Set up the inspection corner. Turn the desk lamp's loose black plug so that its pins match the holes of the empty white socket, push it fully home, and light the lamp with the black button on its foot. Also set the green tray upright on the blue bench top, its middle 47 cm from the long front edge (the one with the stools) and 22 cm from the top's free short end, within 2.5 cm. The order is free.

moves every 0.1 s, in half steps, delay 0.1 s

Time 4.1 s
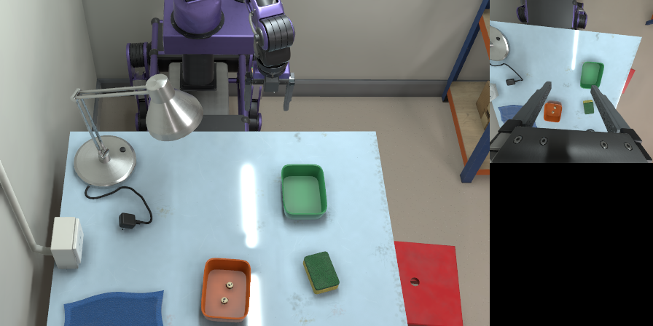C558 R531841503500600500600500504080e499767584

hold
R500506500
R500520500e500518500
R500536500e500536500
R500544500e500544500
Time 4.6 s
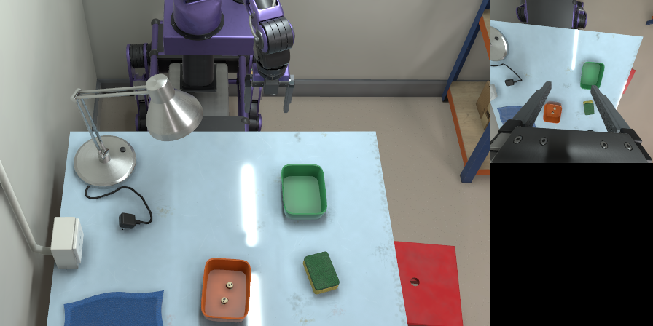C558 R531846503500600501600500504080e499771584

R500542500e500542500
R500534500e500540500
R500518500e500524500
hold
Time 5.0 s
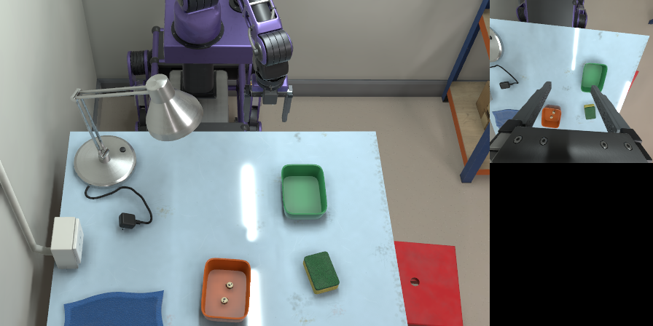C558 R531853503500600501600500504080e499778584

hold
hold
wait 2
R500502500
R500512500503498500500
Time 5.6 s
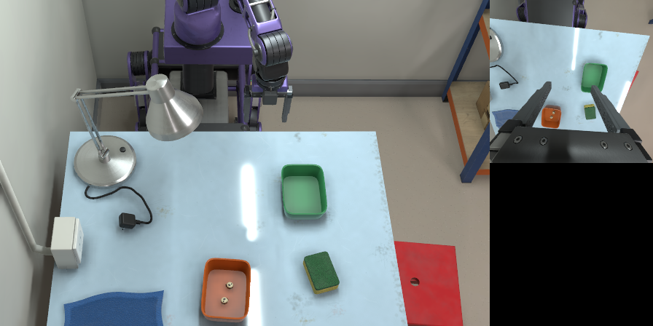C558 R531853503500600500600500504080e499778584

R501526501507494501500
R503542503513490501500e521516478
R503556506516486501500e533520474
R506568508518484501500e539526468
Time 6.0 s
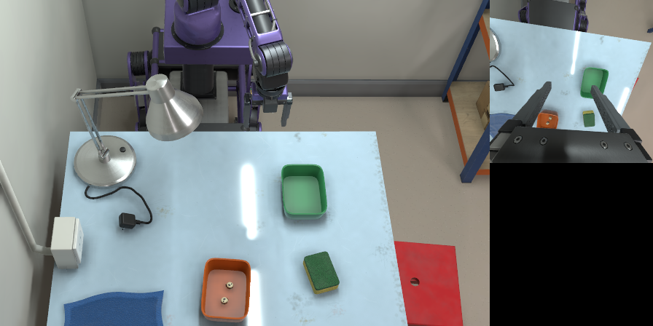C558 R531861504499600509599500511080e503781580

R504578510520482502500e545532465
R505588513521478504500e554538463
R503592517523476502500e563544466
R500590520523476502500e572552472
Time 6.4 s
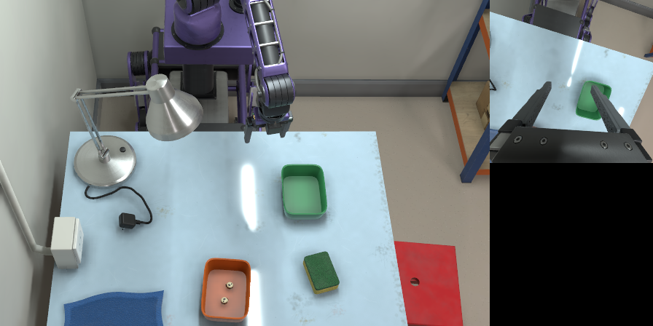C558 R532880507495597524596499526080e515789572

R499590521520472505500e580560477
R498586520517470505500e587566487
R496578518514468505500e593572495
R497568514511466505500e595576508
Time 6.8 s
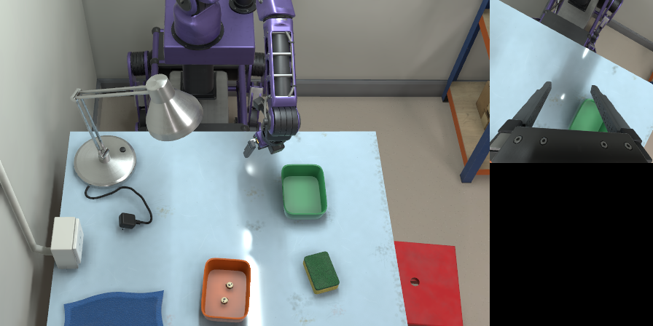C558 R531899511485592535588497547080e533804568

R499556510506464506500e595580519
R502542504502462507500e593582533
R508528497499458507500e589586543
R515514493496456507500e580584552
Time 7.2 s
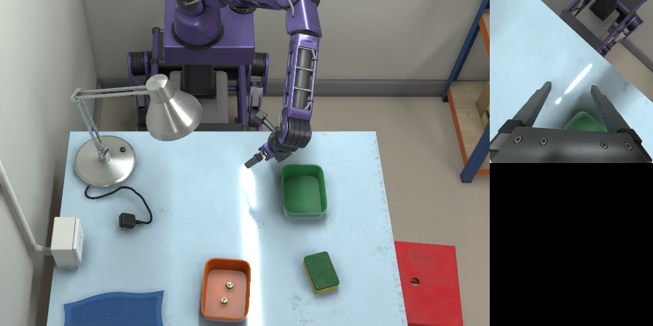C558 R532908512471590531572499570080e553822575

R525502491495454509500e572582561
R534492491492452509500e562578565
R544486489492450509500e554580568
R551478493492452509500e544576567
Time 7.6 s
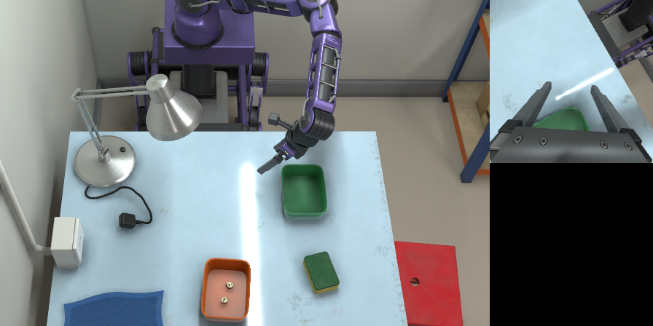C558 R539907510457589513542507590080e567839589

R554476496492454509500e534566566
R555476500490458507500e525554563
R552478503492462506500e519552552
R547478506494468506500e512544545
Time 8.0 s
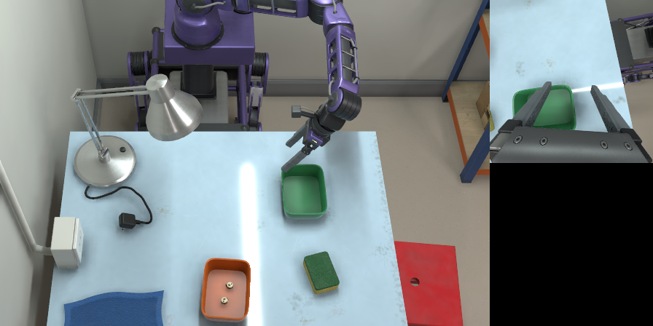C558 R551902510452587492511515598080e573852602

R538482506496474504500e509530534
R528488505496482504500e505522524
R514494503497490503500e502510513
Re502508504
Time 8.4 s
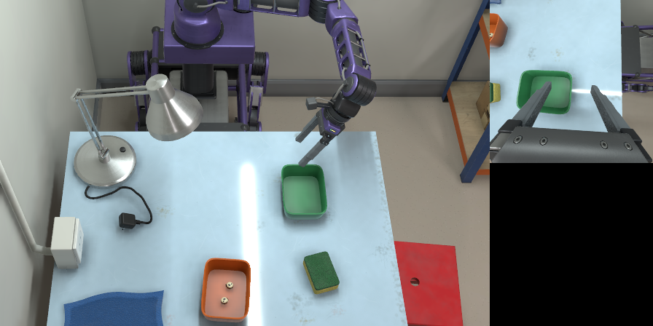C558 R557900511451585483496517598080e574857608

hold
R500504500
hold
R501500499500500500460
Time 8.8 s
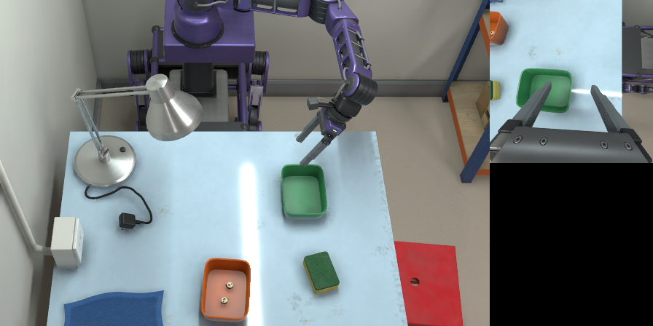C558 R557899511451585483496518598080e575857608

R500514497500500500460e500512494
R501530496500502500462e500524494
R503546494
R504552493500502500500
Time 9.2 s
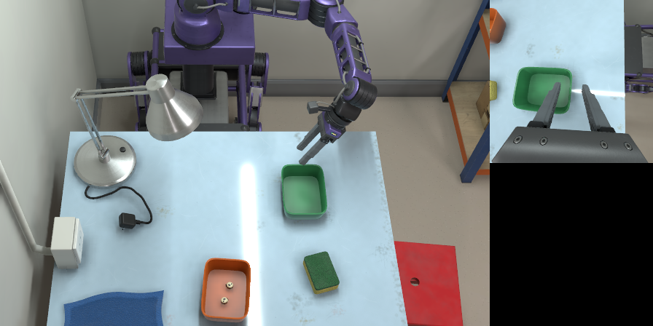C558 R558904510450585483496518598036e574860607

R504550493
R501540493
R500528494e498516496
R500520497e499516499
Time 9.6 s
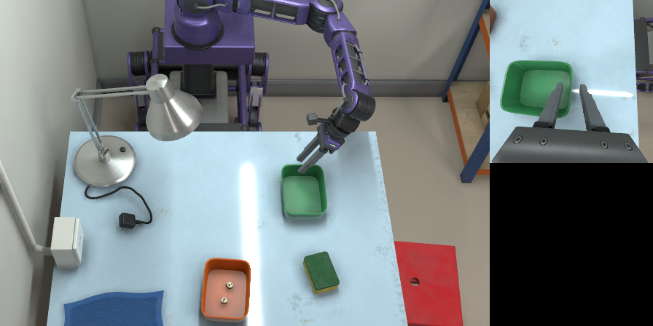C558 R558914509450585483497517598034e574865606

R500510497
R499504499
hold
R501500501500500500466
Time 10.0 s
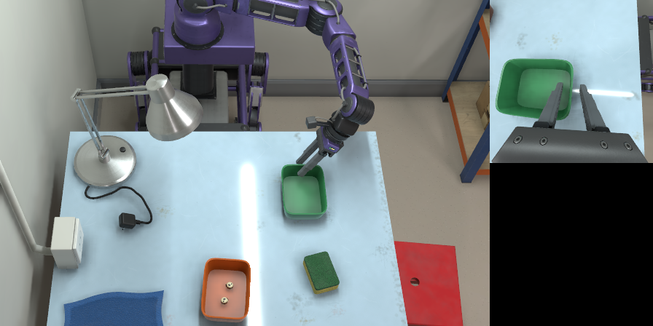C558 R558916509450585483497517598034e574866605

hold
hold
hold
hold
hold
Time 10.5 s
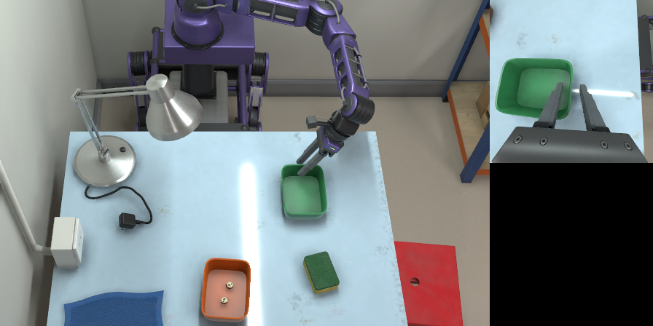C558 R558916509450585483497518598030e574866605

hold
hold
hold
hold
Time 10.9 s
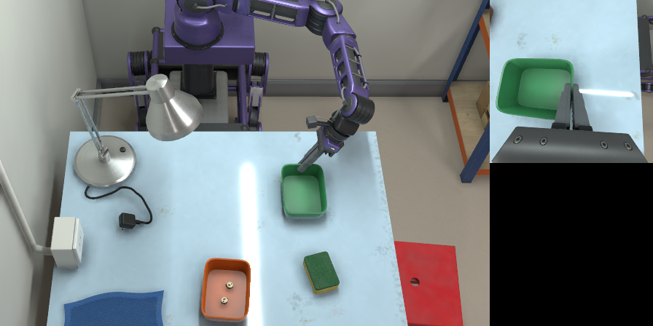C558 R558916509450585483497518598003e574866605

R492492500
R482482499
R465474499
R446474498e502488504
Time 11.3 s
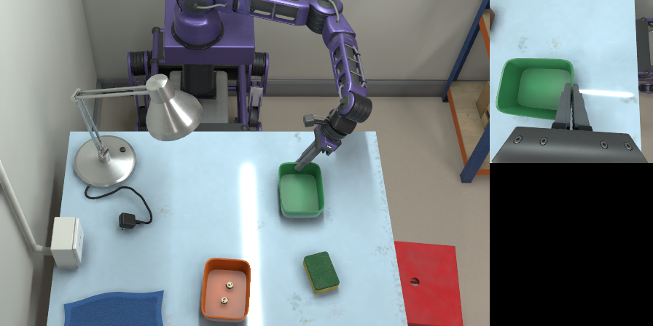C558 R555913509450585484497517598003e574865606

R428482497e501496499
R415492496e500502497
R409496496e500500494
R405500498e498496490
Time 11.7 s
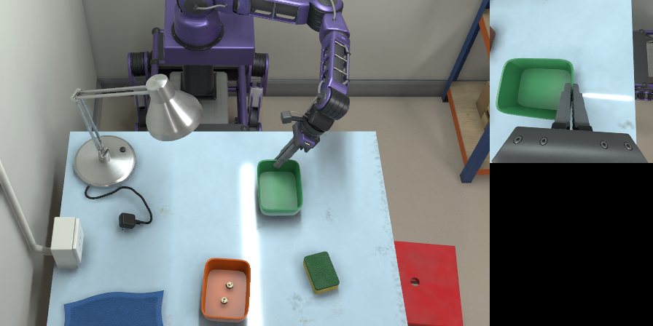C558 R537910508451585483497517598003e574863605

R405500498e497500483
R408500498e497498480
R408500498e495498476
R408500498e494494472
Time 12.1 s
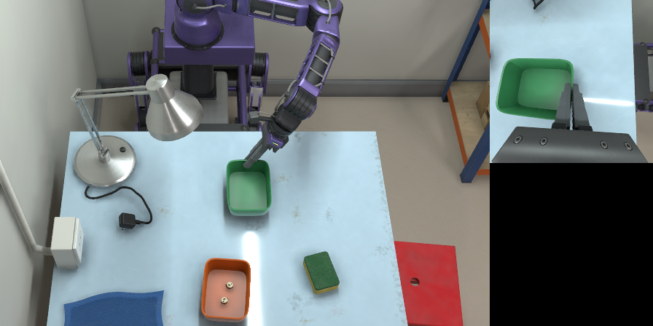C558 R516910507451585484497517598003e573863601

R416506498e494494472
R429514499e494502475
R449518498e494510477
R467522499
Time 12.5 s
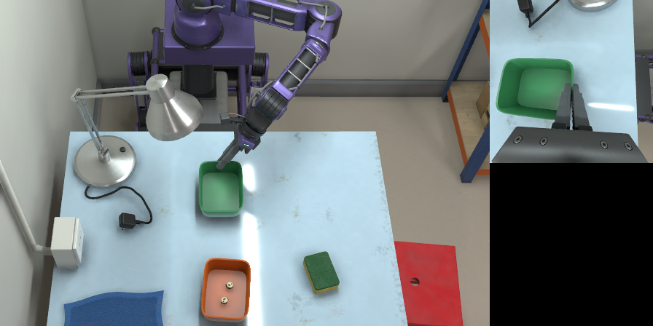C558 R501913507451585483497517598003e572862595

R484520499
R494510500
R500506500
hold
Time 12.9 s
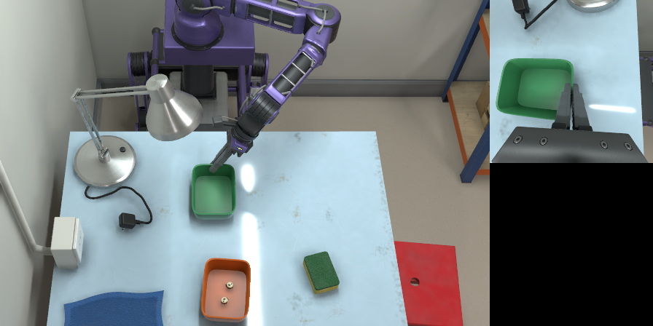C558 R499916506451585483497518598003e572864594

hold
R500502500500500500527
hold
hold
hold
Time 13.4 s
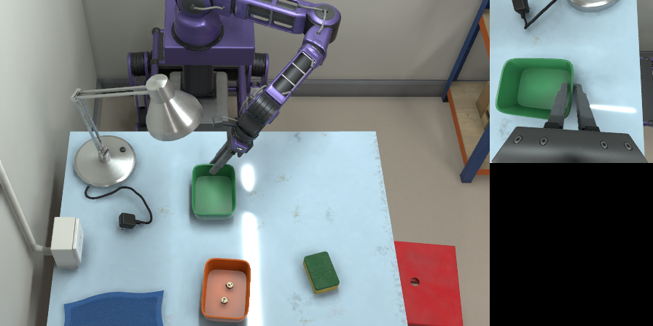C558 R499916506451585483497518598023e572864594

hold
hold
R501494501
R500484503
R496468504
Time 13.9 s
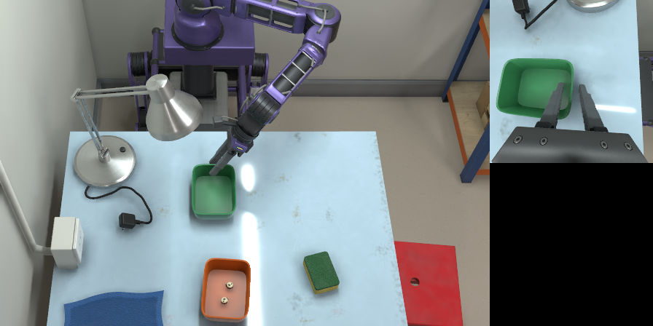C558 R499914507451585483497518598030e572863595

R492452503501500501500e500480494
R481450490503500503536
R464462474506498503500
R447478457506496503500e476484435
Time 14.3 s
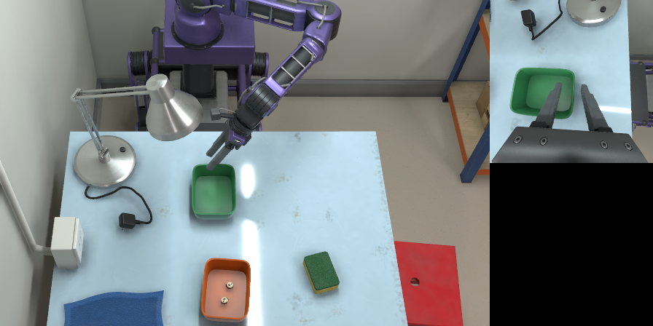C558 R496906505450585484497516599046e571859593

R435490443506496506500e466494420
R428496436507496507500e459498416
R428496436509496505500e454496418
R428498436507496504500e449502420
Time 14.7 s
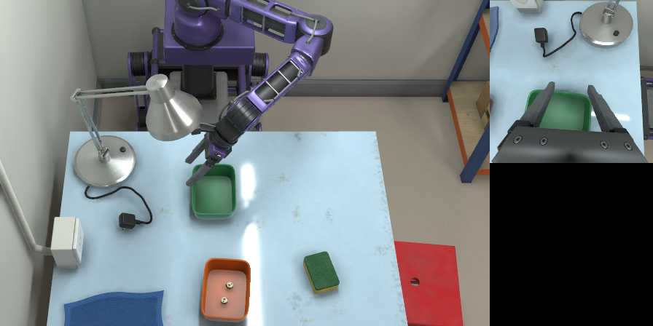C558 R479903491447584488493509599066e562856572

R428504436506496506500
R429508438507496507500
R429506438506496506500e438506432
R429506438506496506500e435512435
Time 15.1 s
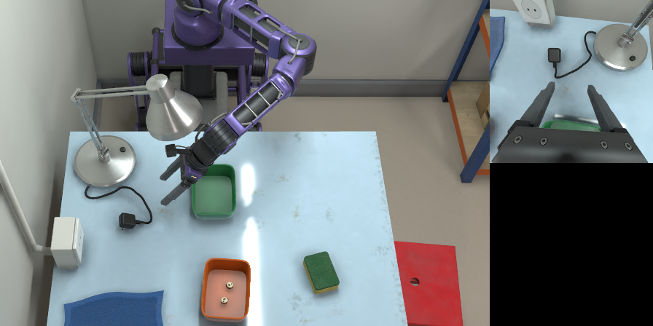C558 R464904478444582492490503599066e549857555

R434508442506496506500e434510442
R445508450504496504500e441504452
R461504465503496503500e458508468
R478502482501498501500e476506482
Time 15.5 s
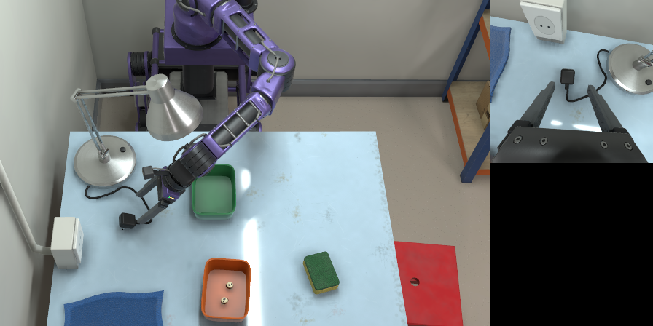C558 R452906467442581494488499599066e536859545

R493502493e493502496
hold
hold
R500500500
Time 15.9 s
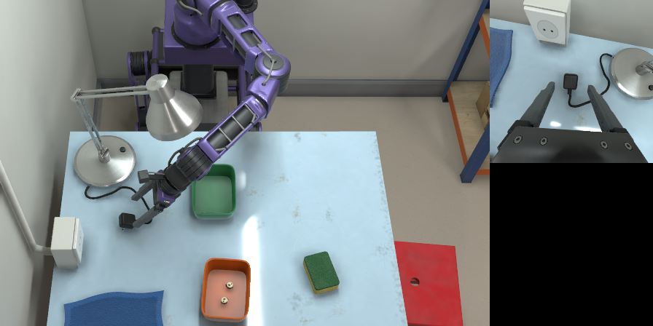C558 R451906466441581494487499599066e535859544

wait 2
R494510500501500493490
R490520499503500486500
R483530498502500477500
R480538498502500472500
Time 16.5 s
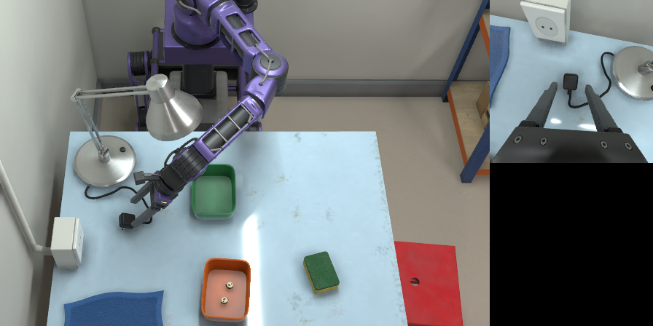C558 R450909466447585495487498599056e530856542

R480536498504500473500
R484530496502500480500
R489520497501500487500
R492514500500500492500
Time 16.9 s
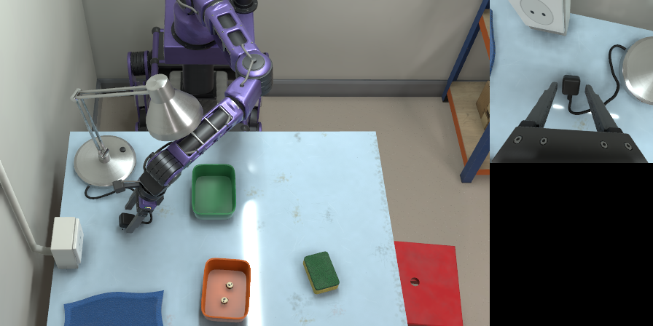C558 R446915465462592496487499599056e523853538

hold
R497502500
hold
R500500500500500500460
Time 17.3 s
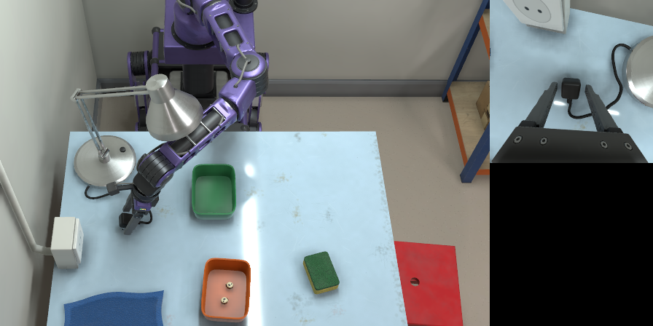C558 R445917465465594496487499599056e520852537

R500500500500500500460
R500500500500500500460e499508499
R500500500500500500464
hold
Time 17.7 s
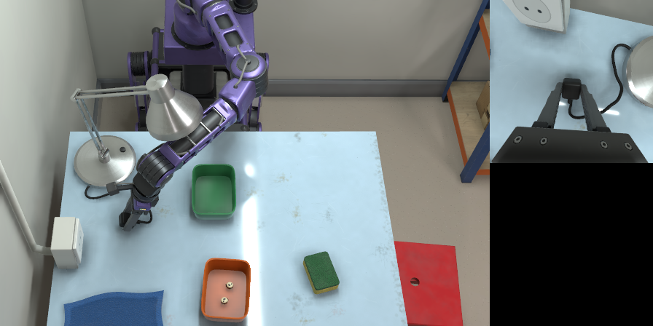C558 R445917465465594496487499599035e520853537

hold
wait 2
R499496499500500506500
R497490497500502511500
R494482494499502521500
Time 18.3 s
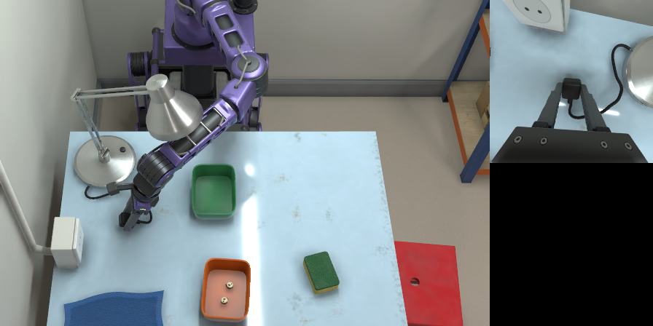C558 R445917465463593496487499599035e522854537

R491478492496502530500
R491478486497502535500
R485482481498502537500e517556508
R485488475497502538500
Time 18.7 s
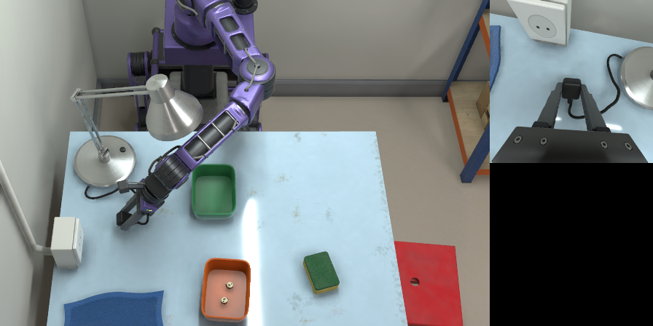C558 R443912463443582495489498599035e527863539

R485492472497504538500
R485492472497504538500
R484492473497502535500
R487492473495502537500
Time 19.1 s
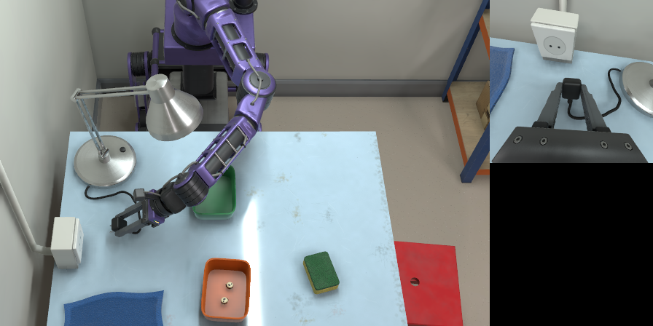C558 R439910457422563496493498600035e525874539

R488492472497502538500
R488492472498502537500
R488490472498502537500
R490490473497502535500
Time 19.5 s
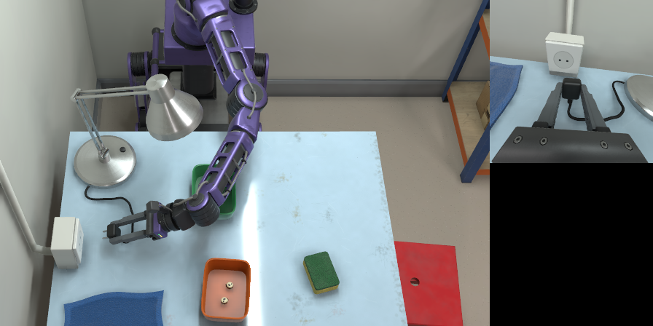C558 R437909451409542496494498600035e519882538

R490492476496502533500
R493494482498502526500
R494496489499502516500
R497496494499500507500
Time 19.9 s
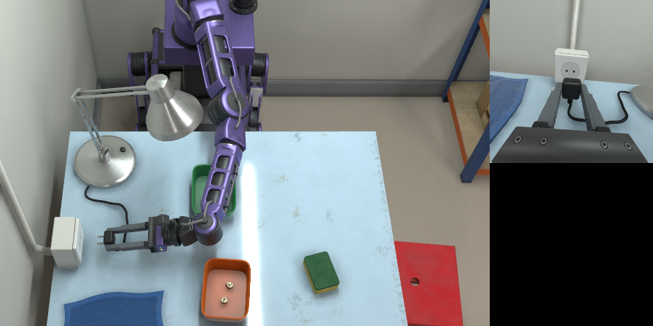C558 R435907446402517497497500600035e505886535

hold
hold
hold
hold
R489500500500500503500
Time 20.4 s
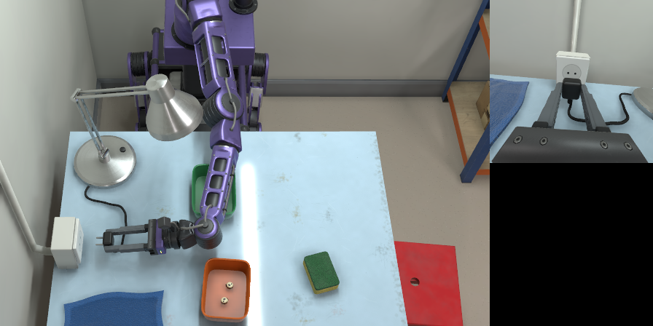C558 R434907446401516497497500600035e504886535

R479498499
R473498499
R474498498
R476500499500500503500
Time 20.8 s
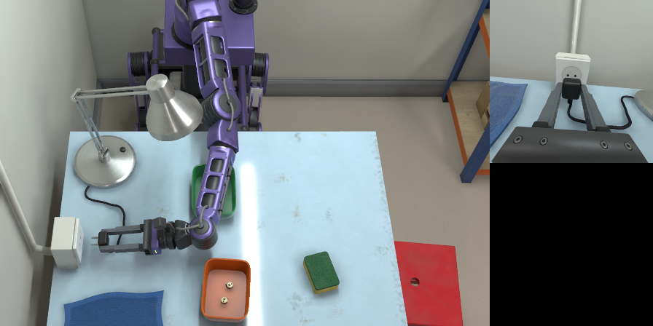C558 R430906446401515497497500600035e502886534

R480498498
R480498498
R479498499
R477500500
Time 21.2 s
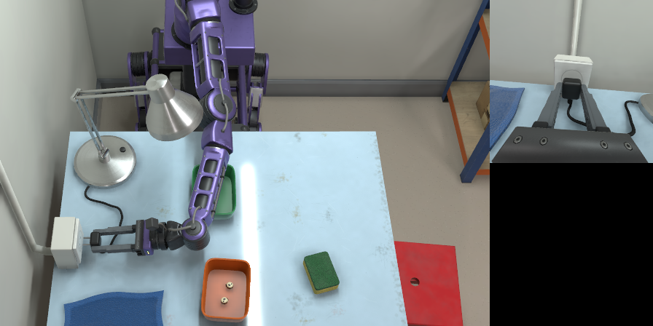C558 R425906445401514497497500600035e499885534

R480500500
R487500499
hold
hold
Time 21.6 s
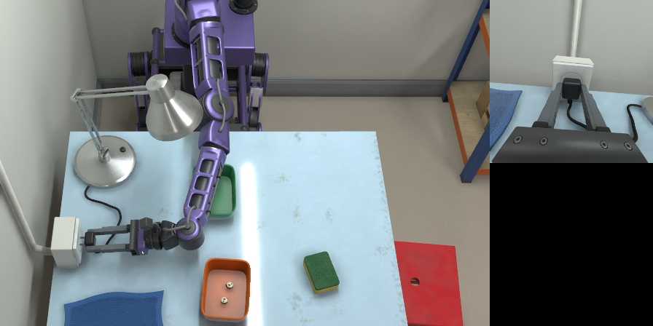C558 R423906445401514497497500600035e498885533

R479500499e482502499
R466500498
R458502498
R458502498
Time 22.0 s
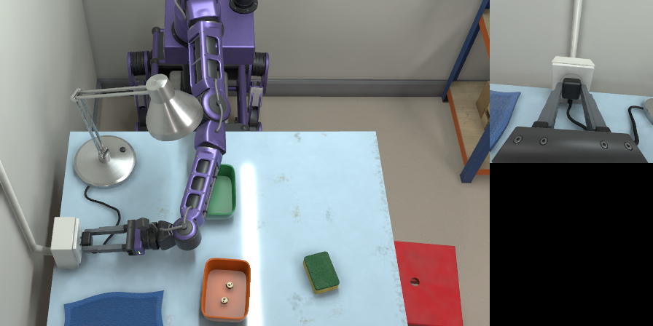C558 R421906445401514497497500600035e495885533

R449500498
R443500498500498500500
hold
R452500498
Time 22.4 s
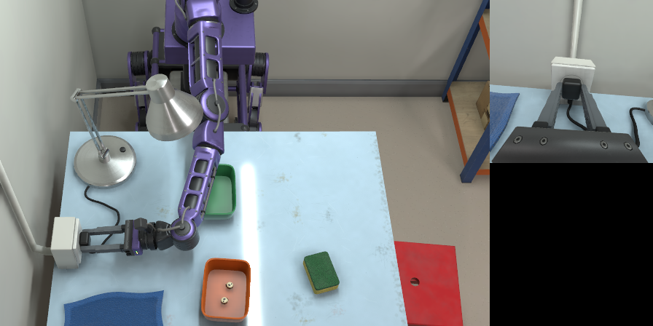C558 R420906445401514497497500600035e494885533

R466500498
R482500499
R493500499
R503500500
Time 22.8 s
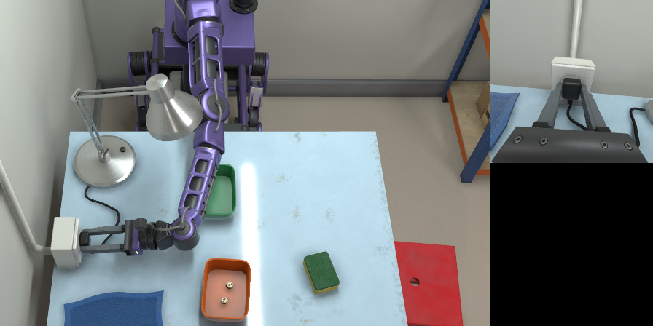C558 R420906445401514497497500600035e495885533

hold
hold
R503502500500500500523
hold
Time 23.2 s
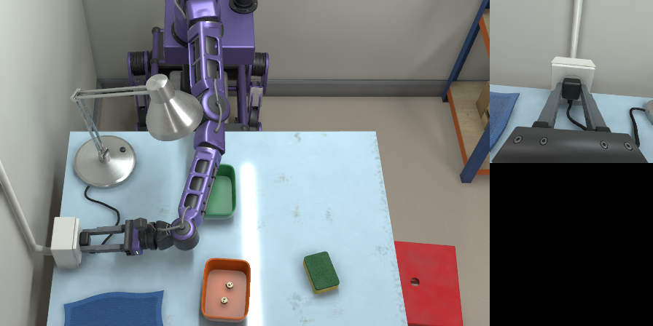C558 R420906445401514497497500600040e495885533

R504500498
R503500500
R503500500
R508500500
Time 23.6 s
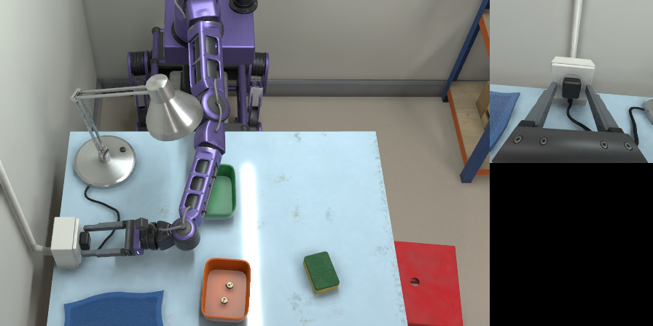C558 R421906445401514497497500600058e495885533

R518498501
R535496506
R547494515498500496500
R547494534500500489500
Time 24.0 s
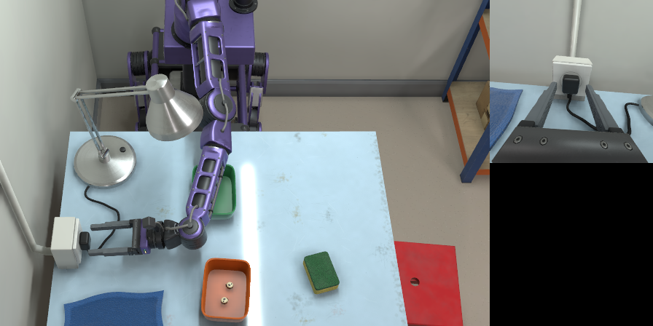C558 R427905446401515497497500600058e503886535

R539496557501500482460e624502541
R534500577501500476460e634474548
R532504594501500473460e627456550
R530506598502502472460e607452553
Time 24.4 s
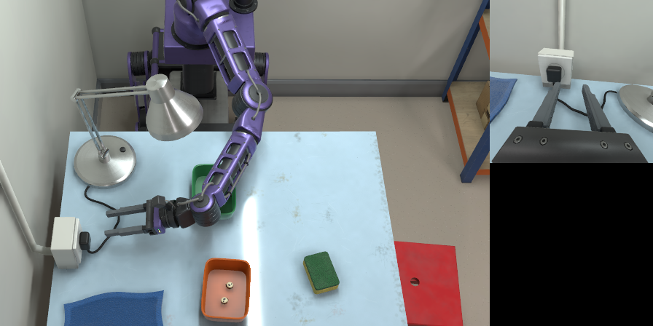C558 R435905462405531496496500600029e531883545

R530504598502502472471e589444549
R528502598501502470500e577436549
R525504598501502470500e563428544
R518504600501502470500e552418541
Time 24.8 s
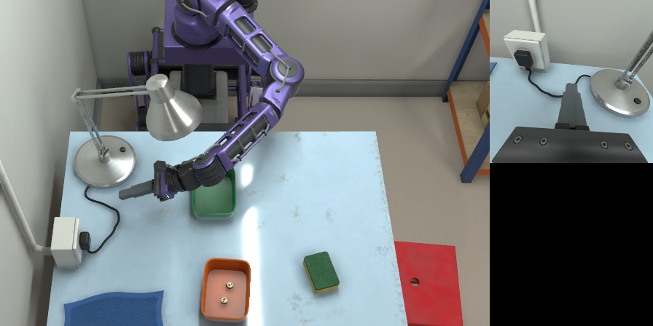C558 R441906481413549496496500600000e545873553

R512502600501502470500
R509502603502502469500e526398533
R509502600502502469500e515400531
R509502597501502470500e505400530
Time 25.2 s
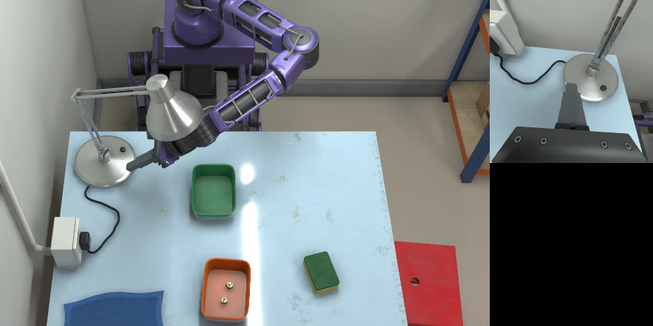C558 R444907506428570497496500600000e555848564

R508502590501502473500e496404527
R506502569501500479500e489424520
R504500545503500486500e489448512
R503500523
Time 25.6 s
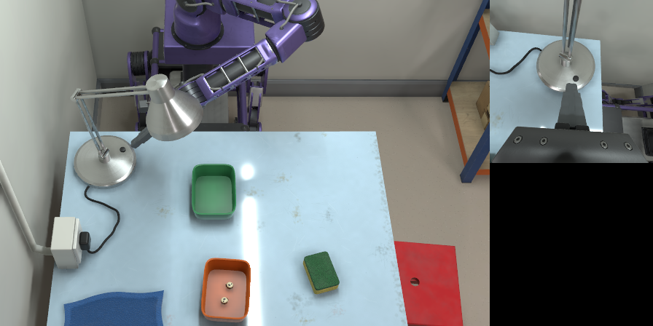C558 R446907521440580498496500600000e554831569

R502500507501502499500
hold
hold
hold
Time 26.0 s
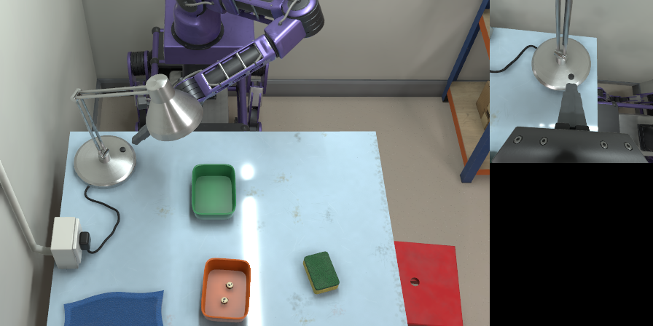C558 R446907522441581498497500600000e554830569

R490504499
R479510499
R467516499
R459520499e467494465
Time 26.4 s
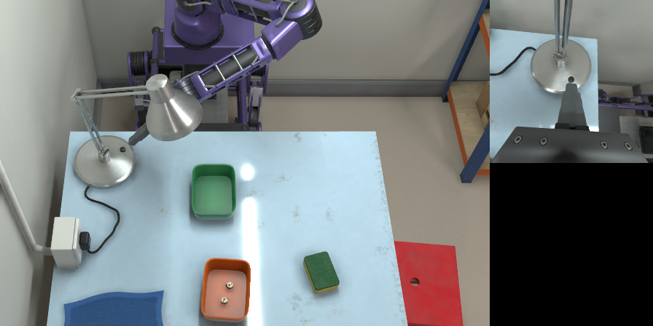C558 R442909522441581499497499600000e550829565

R462522499e470498468
R472522501e477502475
R486520500e487504485
R496520499e493506490
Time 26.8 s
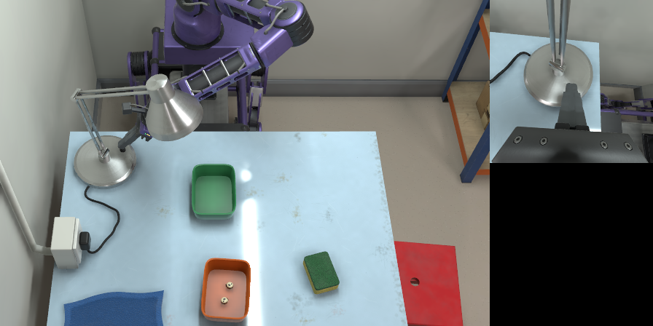C558 R436914522441581499497500600000e546829560

R500516500e497506494
R500512500e498504496
Re500504497
hold
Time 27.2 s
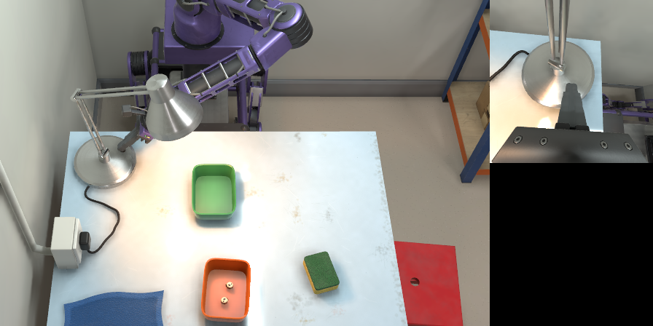C558 R436916521441580498497500600000e545830559

hold
R500502500
R500492500500500497540
R504472504499500499540
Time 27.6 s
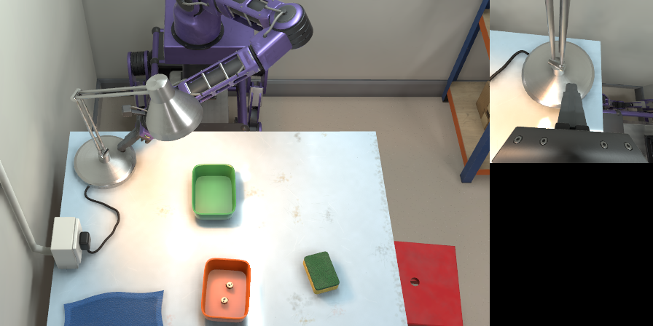C558 R436915521441581498497500600000e545830560

R511456508500500500540e519484526
R529448516500500500540e532488542
R542446526500500500540e539484557
R550446531500500500538e542486566
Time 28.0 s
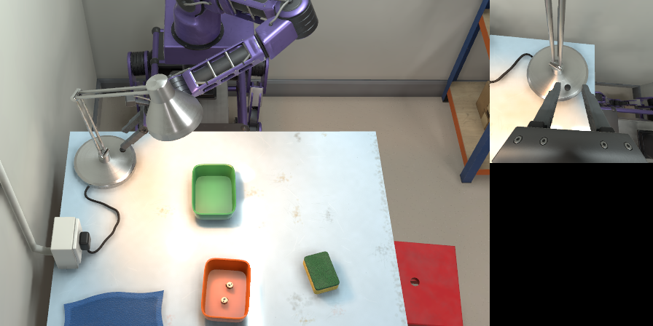C558 R441904525441581498497500600056e551826568

R550452531e542492566
R540464525e531498552
R526478516e516500532
R511490508e507500515
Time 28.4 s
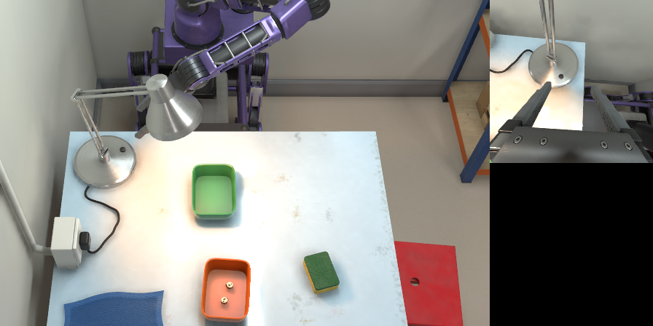C558 R450896530441581498497500600080e558825580

R503496503e502498504
Re501502499
hold
hold
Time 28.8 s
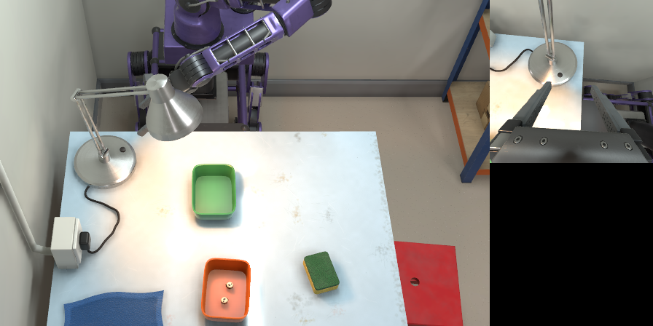C558 R450895531441581498497500600080e558825580

hold
hold
hold
hold
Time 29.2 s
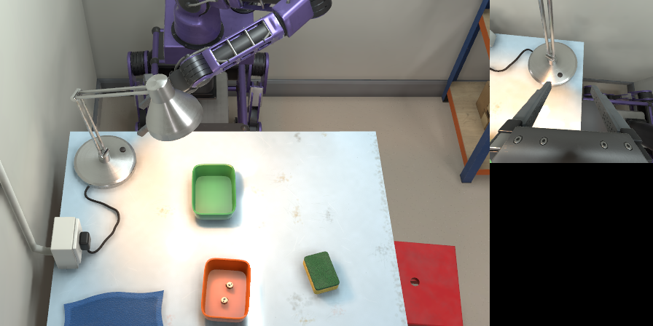C558 R450896531441581498497500600080e558825580

hold
hold
hold
hold
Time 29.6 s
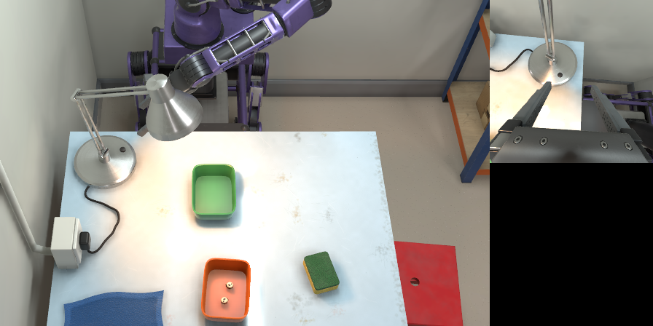C558 R450896531441581498497500600080e558825580

done
